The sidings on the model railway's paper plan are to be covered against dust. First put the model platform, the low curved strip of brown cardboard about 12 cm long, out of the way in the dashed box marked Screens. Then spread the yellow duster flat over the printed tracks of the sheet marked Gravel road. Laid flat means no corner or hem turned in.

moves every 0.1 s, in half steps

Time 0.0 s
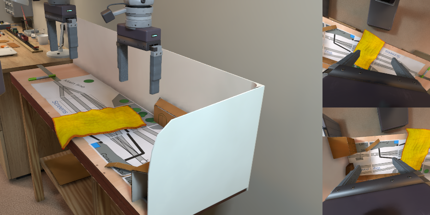C523 R485570451500600500430500572110e436467431 L423566508500600500430500571110e370465492

R498498500 L498498500
R498502500 L496502500
R496512500e500514500 L496514500e500514500
R496526500e498528500 L498526500e500530500
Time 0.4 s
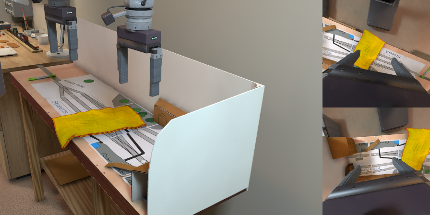C523 R485572451500600500430500572110e436468431 L423567508500600500430500571110e370466492

R498538500e500540500 L498538500e500540500
R498548500e504544502 L498548500e502544500
R498548500e504544502 L498548500e504544500
R496540500e500542500 L498542500e500542500
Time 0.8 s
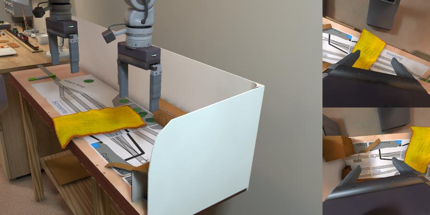C523 R486583451499600500430500572110e437478431 L423578508500600500430500571110e370475492

R496540500e500542500 L496542500e500542500
R496540500e500542500 L496542500e500542500
R498538500e500542500 L498538500e500542500
R498538500e500542500 L498540500e500542500
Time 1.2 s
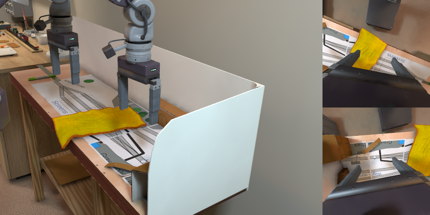C523 R485592451500600500430500572110e437487431 L423587507500600500430500571110e371485492

R498538500e500542500 L498538500e500540500
R498536500e500540500 L496536500e498540500
R498538500e500542500 L498538500e500540500
R498536500e500540500 L498538500e500542500
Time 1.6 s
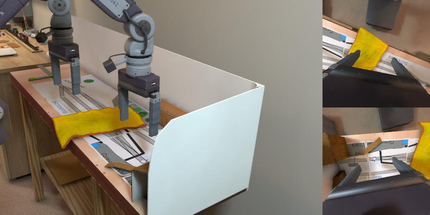C523 R485601450500600500430500572110e437496431 L423596507500600500430500571110e370493492

R498530500e496538500 L498530500e496538500
R498516502e494526498 L498516500e494526500
hold
R496498500 L496500500
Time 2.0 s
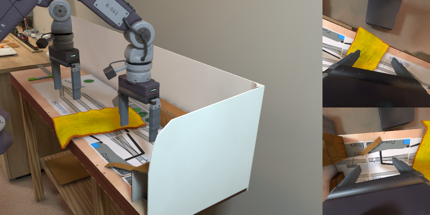C523 R485604451500600500430500572110e436501431 L423599507500600500430500571110e370499492

hold
hold
hold
R507486490500500500460 L509500484500508498460
R517472481500500500460 L522502467498516494460
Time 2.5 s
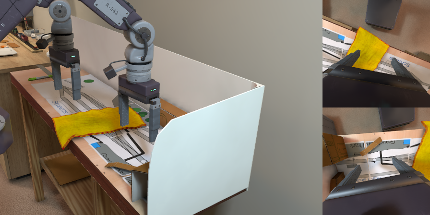C523 R486603450499600500430500572110e436501430 L424599506500600500432500573110e370499492

R528456468500500500460 L537504450496524492460
R536444460500500500460 L548504437497530490460
R536444460500500500463 L552506431499534488462
R530452468 L554506429499534488500
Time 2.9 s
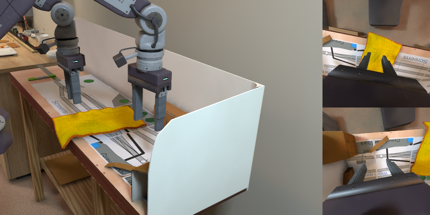C523 R492594443499600500430499572070e437500426 L432600496506600498446505584040e374501487

R517470481 L554506429499534488500
L552506429499536486500
L552506429499536486500
L554504429499534486500
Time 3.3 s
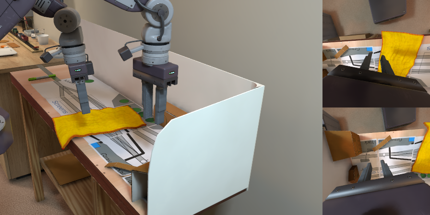C523 R496589440499600500430499572032e438501425 L444602480513599495470509595032e379505481

L554504427501534486500
L554506427501536486500
L554506429503536484500
L554506429503534484500
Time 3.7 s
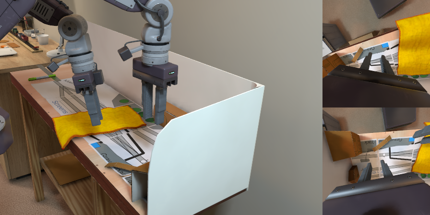C523 R496589440499600500430499572032e438501425 L457604462522597492500509600032e384512474

L554506429503534484500
L554506429505534484500
R498498500 L556510429505534484500
L554520431505532484500
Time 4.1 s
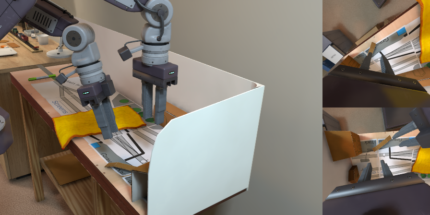C523 R496589440499600500430499572032e438501425 L469606447529595489526504597032e390522467

L543540448503522488500
L530552470502512492500
L515536489
hold
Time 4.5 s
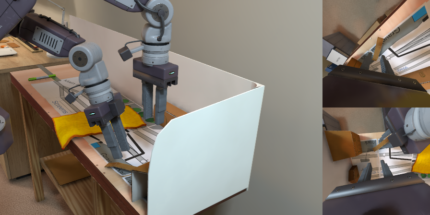C523 R496589440499600500430499572032e438501425 L476615439533594487537500593032e394533463

L498498500498500498500
L498498500
hold
hold
hold
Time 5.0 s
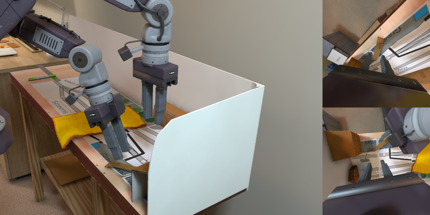C523 R496589440499600500430499572032e438501425 L476615439533593487537500593032e394533463

R496496500 L496496502
hold
hold
R496498500 L496498500
hold
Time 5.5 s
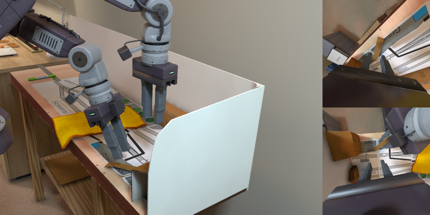C523 R496589440499600500430499572032e437500425 L476615439533593487537500593032e394533463

hold
L500518498
L504538498
L506548498
L506542498
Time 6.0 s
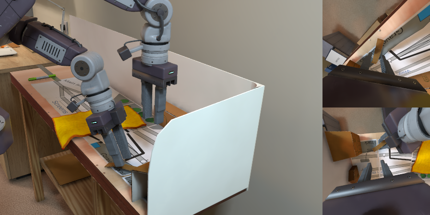C523 R496589440499600500430499572032e437500425 L477621439533593487537500593032e395538463

L502524498500500498500
L500506498
hold
hold
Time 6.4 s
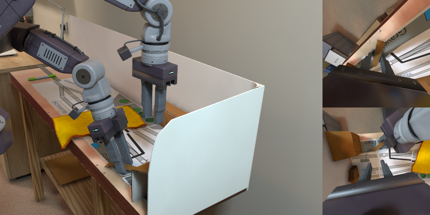C523 R496589440499600500430499572032e437500425 L478625438534593487537500593032e396541463

L496498500500500500497
hold
hold
L498498502
L498498502500500500497
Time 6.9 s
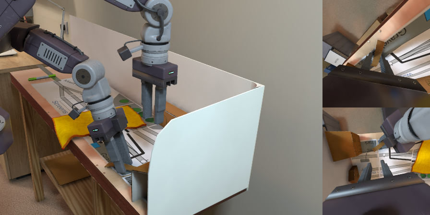C523 R496589440499600500430499572032e437500425 L478625438533593487537500593029e396541463

hold
L498498500500500500497
hold
L496498500500500500497
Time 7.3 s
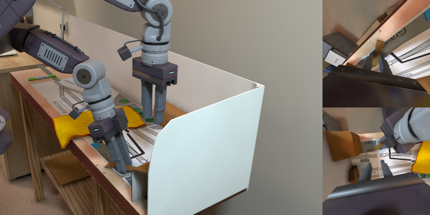C523 R496589440499600500430499572032e437500425 L478625438533593487537500593023e396542463

hold
hold
R493504520500496498500 L494476502500500500496
R490510539500492498500 L488452505500500500509
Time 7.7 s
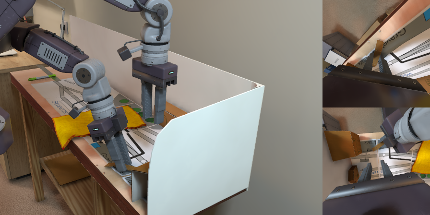C523 R495589441500600500429500571032e437500425 L478623438533593487537500593021e396540463

R486518563500488500500 L479428517
R483524579500484500500 L470420532500500500497
R481528589500482498500 L460440560
R481528591500482498500 L451468585
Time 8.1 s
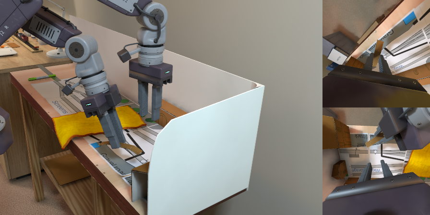C523 R492595457500600499422500563032e438503433 L472609446534593487537500593020e390523467

R483528593502482500500 L448488597502498500509
R481530591502482500500 L450496599
R481530591502480498500 L450500599502498502500
R481528591502480498500 L450500599
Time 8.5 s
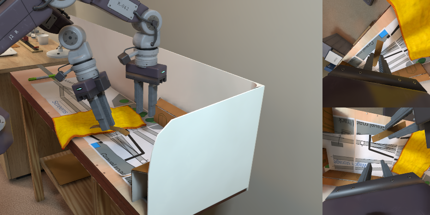C523 R489601477500600499414501551032e439510444 L462608467534593487535500594020e384511478

R481528593502482500500 L450502599500498500500
R483530593502482500500 L450502599
R483534589502482498500 L450500599502498502500
R483538583502482498500 L450500597502498502500
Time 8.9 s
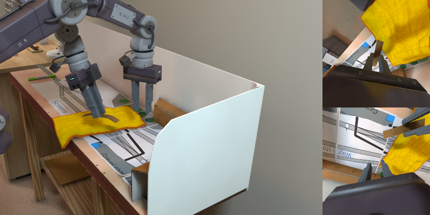C523 R486608497500600499408501539032e440522456 L452608488534593487534500594021e378506488

R487548559502488498500 L450502597
R492554532502494500500 L450502599502498500500
R497536512 L450502599502496500500
L450502597
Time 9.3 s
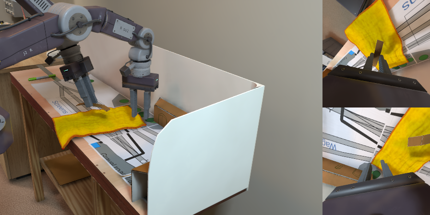C523 R484618506500600500406500533032e441532462 L442609509535593488533500595021e373504499

L450500597
L450500597502498502500
L452502597
L452502599500498500500
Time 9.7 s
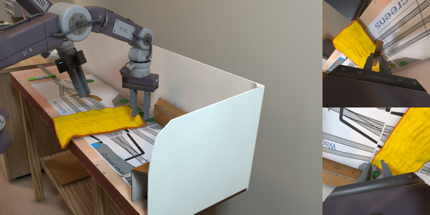C523 R484618506500600500406500533032e441532462 L432609530534593489532500595021e368504509

L452504599500498500500
L455512594502498500500
L468538574
L483564551502498500500
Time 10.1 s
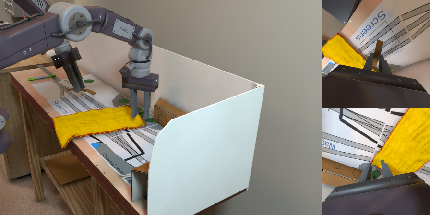C523 R484618506500600500406500533032e441532462 L423613550535593488531500595021e365510521

L499568524
L506552506502498500500
L504528496
hold
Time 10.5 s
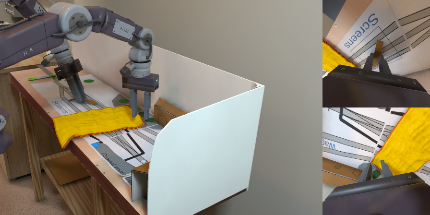C523 R484618506500600500406500533032e441532462 L423624553534593489530500595021e368517525

hold
hold
hold
hold
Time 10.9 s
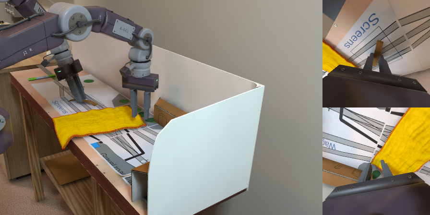C523 R484618506500600500406500533032e441532462 L423624553535593490530500595021e368517525

R500498496 L500498498
L502498498
hold
hold
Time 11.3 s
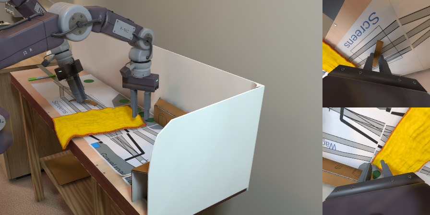C523 R484618505500600500406500533032e441532461 L424624553535593490530500595021e369517525

hold
L498498498500500500512
hold
hold
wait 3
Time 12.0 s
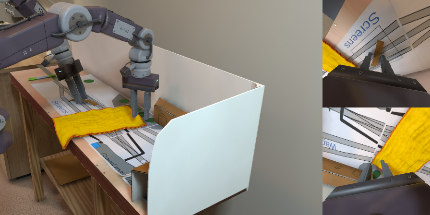C523 R484618505500600500406500533032e441532461 L424624553534593489530500595033e369517525

L496488500
L494472500
L500452498
L512436495500498500500
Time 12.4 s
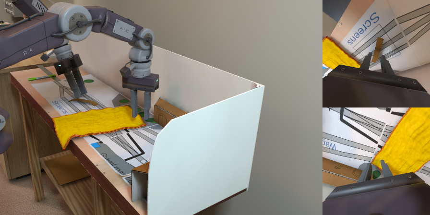C523 R484618505500600500406500533032e441532461 L424617553535593490530500596033e367514523

L535442486500496500500
L565464478500494500500
R500500498 L586484473500492500500
L590494471500492500500
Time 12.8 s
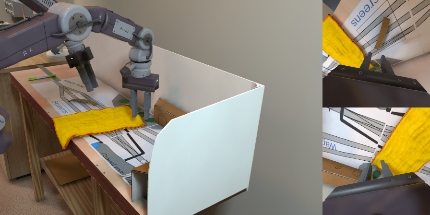C523 R484618505500600500406500533032e441532461 L438610548534593492525500597033e371514519

L590498471500492500500
L590498471500492498500
L590500471500492498500
L590504473500492498500
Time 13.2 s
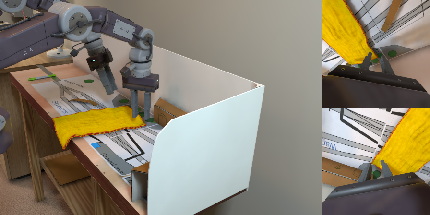C523 R484618505501600500406500533032e441532461 L458610542534594493519500598033e382524515

L575518476500492498500
L551540485
L527540492
L508520498
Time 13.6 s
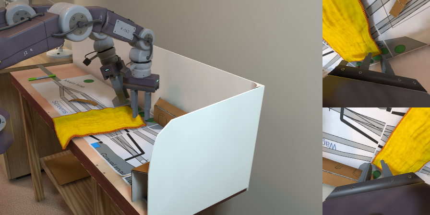C523 R485619505500600500406500533032e441532461 L468617539535594494516500599033e389538513

hold
hold
hold
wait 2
L496500500
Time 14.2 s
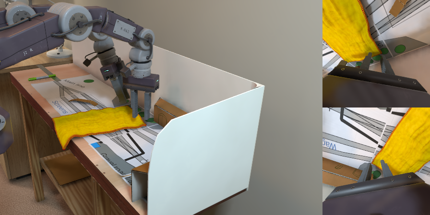C523 R484618505500600500406500533032e441532461 L468617540535593494516500599033e389538513

hold
hold
hold
R496518498 L502516498
R496538498500498500500 L504534496
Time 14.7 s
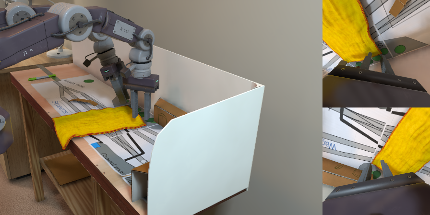C523 R484619505500600500406500533032e441532462 L468618540535593494516500599033e390540514

R498540500 L504538496
R500528500 L504528498498498498500
R496514498 L500514498
hold
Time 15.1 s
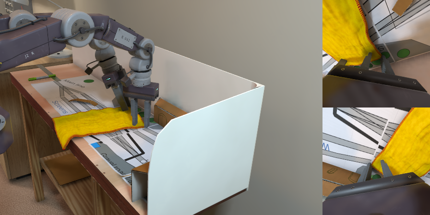C523 R484626505500600501405500533032e442536462 L469625539536593494516500599032e390545514

L498502500
hold
hold
R496504500498500500468 L498502496500500500468
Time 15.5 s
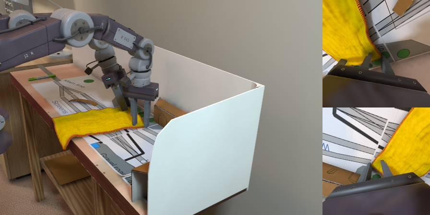C523 R484626505500600501405500533032e442536462 L469625539536593494516500599033e390545514

R492504500 L498504494
R490504501 L496504492
R492504500 L496504492
R492504500 L496504492
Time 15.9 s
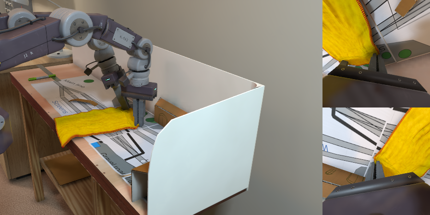C523 R483626506500600500405500533004e441535463 L469625538537593494515501599004e390543513

R490504501 L494504492
R490504501 L495504490
R490504501 L495504490
R492504502
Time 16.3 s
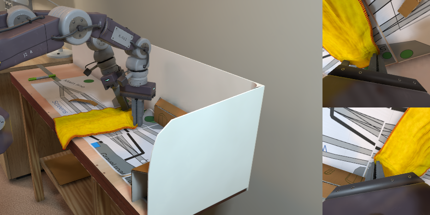C523 R482626506501600500405501533004e440534463 L469625536537593494515500599004e390541513

R494504500
hold
hold
R490478497 L490478493498502504500
R480452495498498502500 L483452487496502508500
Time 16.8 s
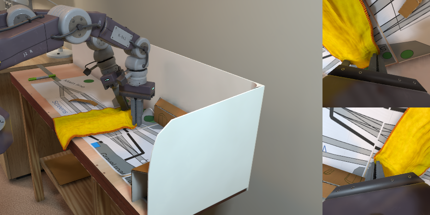C523 R481625506500600500405500532004e440533463 L468624536536593493516501599004e390540512

R469428488496490502500 L467426480491498510500
R459418482496484502500 L449416473487492511500
R455412479496482500500 L440412468487490511500
R455412479494482500500 L438412468485490513500
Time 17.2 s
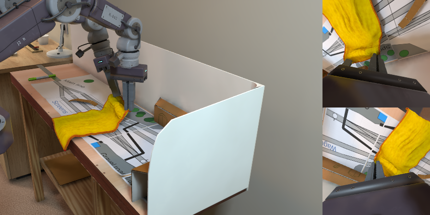C523 R473608503500600498403501523004e434518459 L460607531530595488511509599004e385525510

R455414479492480502500 L438412470485490515500
R457414481492480502500 L440414470483488517500
R463412484494478500500 L442412471483486517500
R467410486494474498500 L442410471483482515500
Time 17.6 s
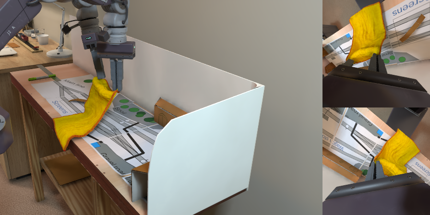C523 R465590500501600494400502508004e426507455 L448589525521596480501521598004e378513508

R473408490492470496500 L446408469483478515500
R476406497492466494500 L450406469481476515500
R482408499492464494500 L454408471479474515500
R486412501494464494500 L460412470479472513500
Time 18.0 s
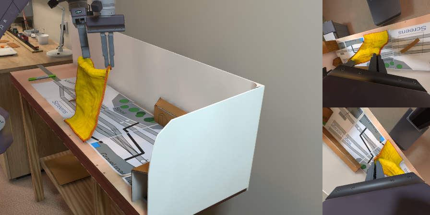C523 R460572499507599490401505487004e419502452 L438571520516595472484530594003e371505506

R498422500494466494500 L472420466479472511500
R510432497494466494500 L486430461481470509500
R527448492496464494500 L509446454484470505500
R545462487496464494500 L527462447484470503500
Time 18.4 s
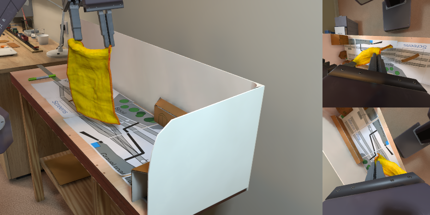C523 R462555498515598490409509459004e418502453 L434554511517591463460541582003e368502504

R563478480496464492500 L548478441482470503500
R575490478496464492500 L566490438480470501500
R583496477497464490500 L576496436478470499500
R584498475497464490500 L578498434478468497500
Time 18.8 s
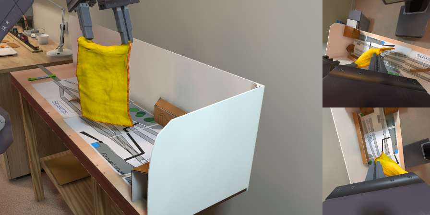C523 R477552494522597492424512436004e424504451 L447552498525586455442550564003e374505502

R580498471499466490500 L578498432478468495500
R578498466499466490500 L580498429480470493500
R574498462497468490500 L580500427482470491500
R572500460497470490500 L578502424483470489500
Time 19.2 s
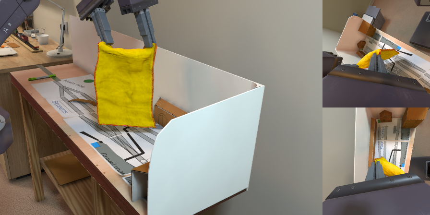C523 R494552487529596497443514419004e430504447 L464552483538578450432560542003e378508497

R567502454496472492500 L573504422483470489500
R561504447498474492500 L569504420485472487500
R557504443498476492500 L567504418487474487500
R552504439496478492500 L563504415489474487500
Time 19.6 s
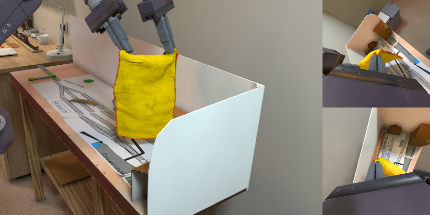C523 R507554477534594501459515410004e433503440 L478553468551570451430568523003e380508489

R550504437496480494500 L561506415491476487500
R548506433496480496500 L557506415493476488500
R546506433498480498500 L557506415495476490500
R540510436498482498500 L553510419496476492500
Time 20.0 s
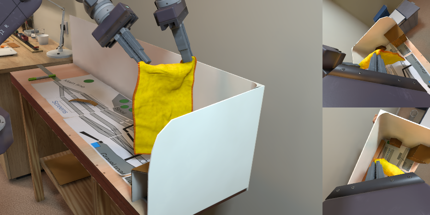C523 R520556461536593505475515404004e437503433 L493555447566562458433574505003e384511478

R523524457496482502500 L535524442498476496500
R503540490496484506500 L511538475502478500500
R474548531495490510500 L481548523504484504500
R452552561495496512500 L457552558506492508500
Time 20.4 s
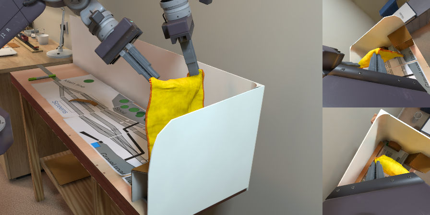C523 R522562457532594507485512402004e440505431 L497562439571562467433574496003e385513472

R448548569497500512500 L448548569507494512500
R457540556499500510500 L455540557507496512500
R474522529500500508500 L472526532506498508500
R490506507
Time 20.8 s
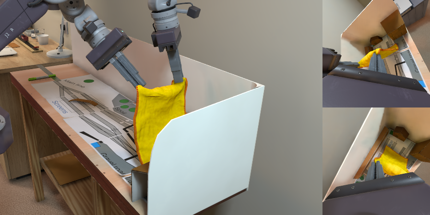C523 R513572470524597504484508402004e440507437 L488572452567569473428569496003e381508476

L496500500
hold
hold
hold
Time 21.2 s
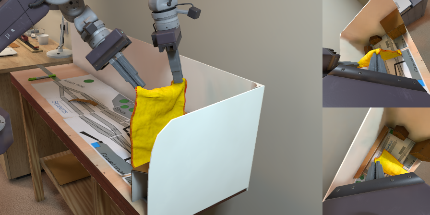C523 R513573470524597505484509402004e440507437 L488572452567569474427569496003e381508476

R496496502
R496496502 L496498502
R496496502
hold
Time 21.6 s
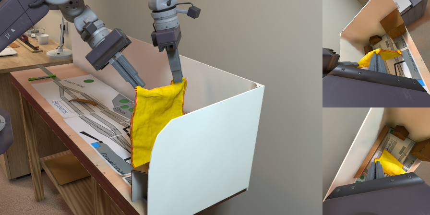C523 R513572470524597505484509402004e440507438 L488572452567569473427569496003e381507476

hold
hold
L498498500
hold
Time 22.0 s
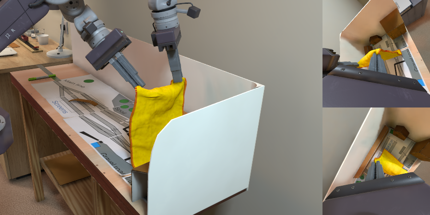C523 R513572470524597505484509402004e440507438 L488572452567569473427569496003e381507476

R496502506500498500500 L496504506500498502500
R493510522502498504500 L493516522502496508500
R486520541502498508500 L486530541503496512500
R474534561503496510500 L476542561507494518500
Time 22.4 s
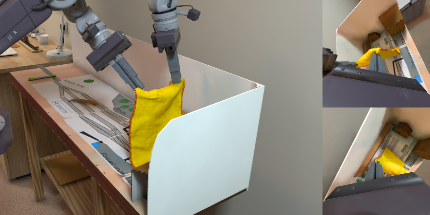C523 R511575474521598506485509402004e442510440 L487575457564573476424565496003e382508477

R464546570503496512500 L464552570511492523500
R458556570505496514500 L456560570513492525500
R454562565505496514500 L452566563512492527500
R454566561507496514500 L452568561510494527500
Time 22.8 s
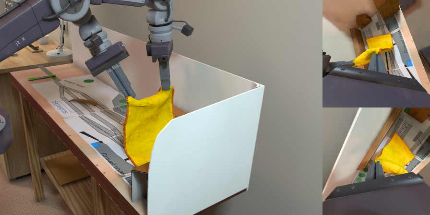C523 R504587489511599509486510401004e444518448 L479588471551585485414551496003e383510481

R454568561509498515500 L452568561511496525500
R452568561511498515500 L452570559513498525500
R450568559511498513500 L452568559513500523500
R450568559513498511500 L451566557511500521500
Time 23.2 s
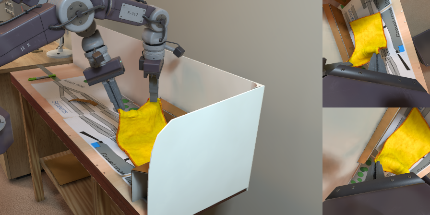C523 R494602503500599515487515402004e444525453 L469604485535593493407535498003e386515485

R453568557513498513500 L453566553511502521500
R455570553513500513500 L457566550511504519500
R463568544513500511500 L464564542511504517500
R474558529510500509500 L474556527509504513500
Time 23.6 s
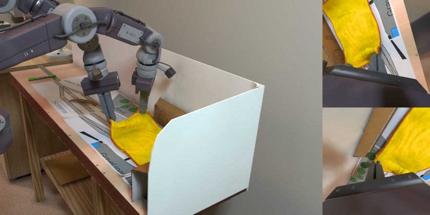C523 R485618514491597524485523404004e445533458 L461618495522597500403522502003e390521488

R485540515506500506500 L485542513506504508500
R494518506504500502500 L492520504
hold
hold
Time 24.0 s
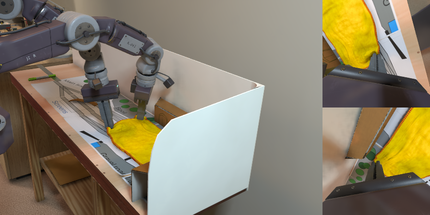C523 R483623516488596527484525404004e446537459 L459624497519598502402519505003e392524489

L498498500
hold
hold
R498500498 L500500500
hold
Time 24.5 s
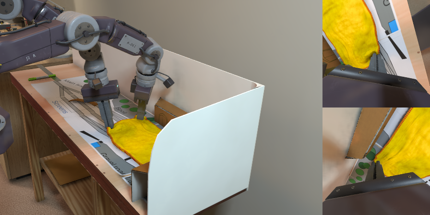C523 R484624516488596527485525404004e446537459 L459624497519598502402519505003e392524489

hold
hold
R498498500500500500518 L498498500500500500519
hold
hold
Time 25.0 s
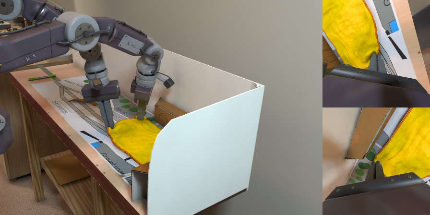C523 R484624516488596527484525404007e446537459 L459624497519598502402519505003e392525489

hold
hold
hold
hold
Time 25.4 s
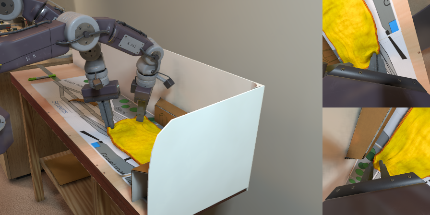C523 R484624516488596527484525404022e446537459 L459624497519598502402519505003e392525489

hold
hold
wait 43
R498490498 L496492500
R498472496 L494474498
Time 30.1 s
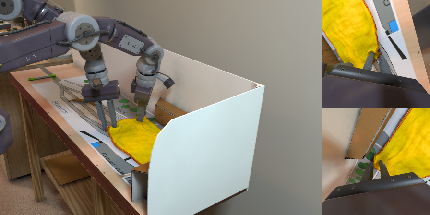C523 R484623516488596527485525404022e446537458 L459624497519598502402519505022e392524489

R499454486500502500500 L488452499502502500500
R500440466500508502500 L472434498508504500500
R501442444500514504500 L452430497514510503500
R501458422502520508500 L436440498522516505500
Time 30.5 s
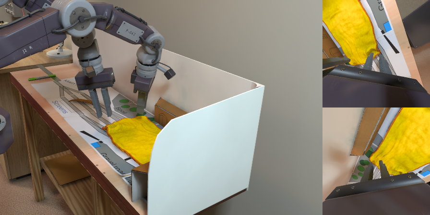C523 R484612509489595528479525405022e445525453 L454612497518598506402518509022e386514486

R497474408499524510500 L428452500524518505500
R498480402499526510500 L432462500522516505500
R500480404499528510500 L446472501518512505500
R500482404497528510500 L470486500510506505500
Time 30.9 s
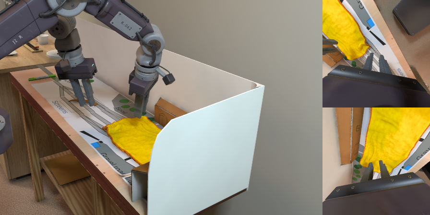C523 R484607489487594531459524412022e444513441 L441603497517597519404513523022e376502482

R500482404497526512500
R500482404497526512500
R497482408497524512500
R497484416497522510500
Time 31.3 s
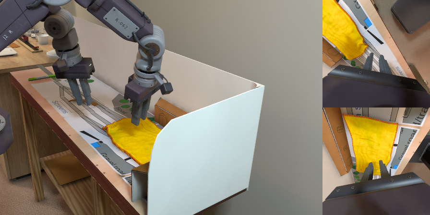C523 R484604468486593533441519421022e442506429 L440603497516597520403511524022e375502481

R498488436498518508500
R498494468
hold
hold
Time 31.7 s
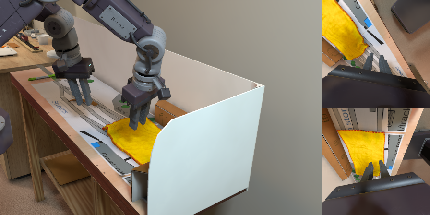C523 R484603460485593534434516426022e442504425 L440603497516597520403511524022e375502481

hold
L514510499496502504485
L532524496490502507500
L552540497483504513500
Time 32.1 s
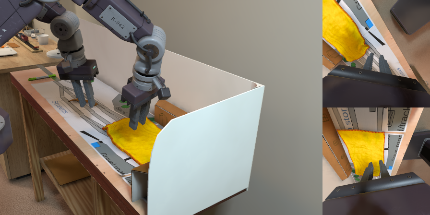C523 R484603460485593533434516426022e442505425 L442605497514597518403509524022e380506483

L566550498481504515500
R498498500 L562560496481504515500
L552564497481504513500
L526558500486504507500
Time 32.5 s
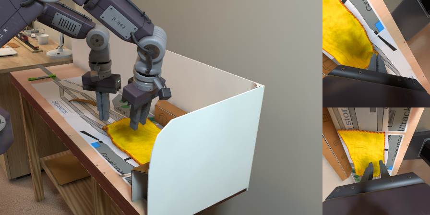C523 R484603460485593533434516426022e442504425 L456618496501600503404500526004e395531487

L500550502
L492530502
L494510500
hold
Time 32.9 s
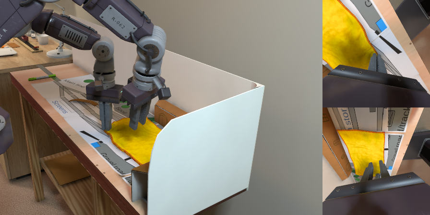C523 R484602460485593533434516426022e442504425 L456625496500600500404500527004e396536489

hold
L498480502
L496460500
L484442499504502498500
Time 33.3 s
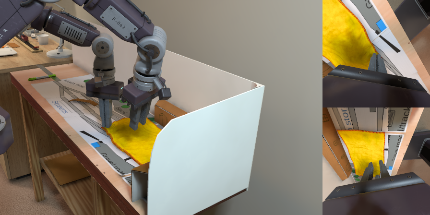C523 R484603460485593533434516426022e442504425 L457623496501600500404500527004e396533488

L468432500510506497500
L448434501516510493500
L430446500523514491500
L428458500523514491500
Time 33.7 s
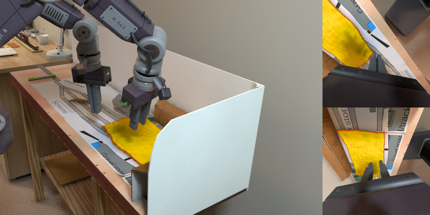C523 R484603460485593533434516426022e442504425 L447609496506599511406502534004e385513484

L440466501518512493500
L466480500510508499500
hold
L496500500
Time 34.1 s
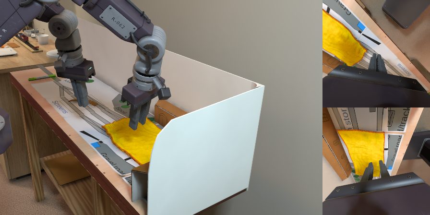C523 R484603460485593533434516426022e442505425 L439604496510598519408502540004e377504482

hold
hold
hold
hold
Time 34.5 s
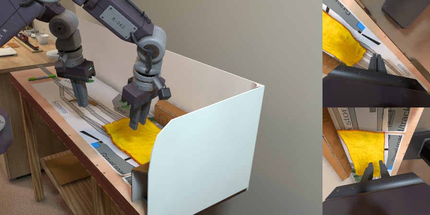C523 R484603460485593533434516426022e442504425 L439604496510598519408501540004e378504482

L498498500500500500519
hold
hold
hold
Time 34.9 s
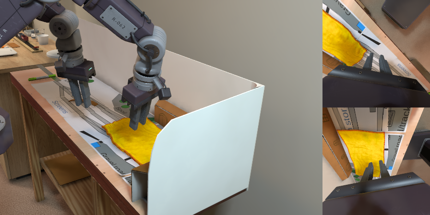C523 R484603460485593533434516426022e442504425 L439604496510598519408501540023e378504482

hold
hold
hold
hold
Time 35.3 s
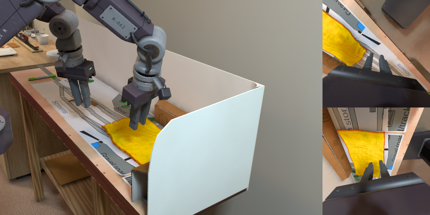C523 R484603460485593533434516426022e442504425 L439604496510598519408501540023e378504482

hold
hold
hold
hold
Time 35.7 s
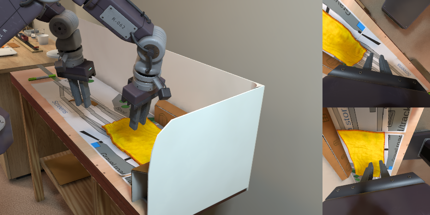C523 R484603460485593533434516426022e442504425 L439604496510598519408501540023e378504482

done
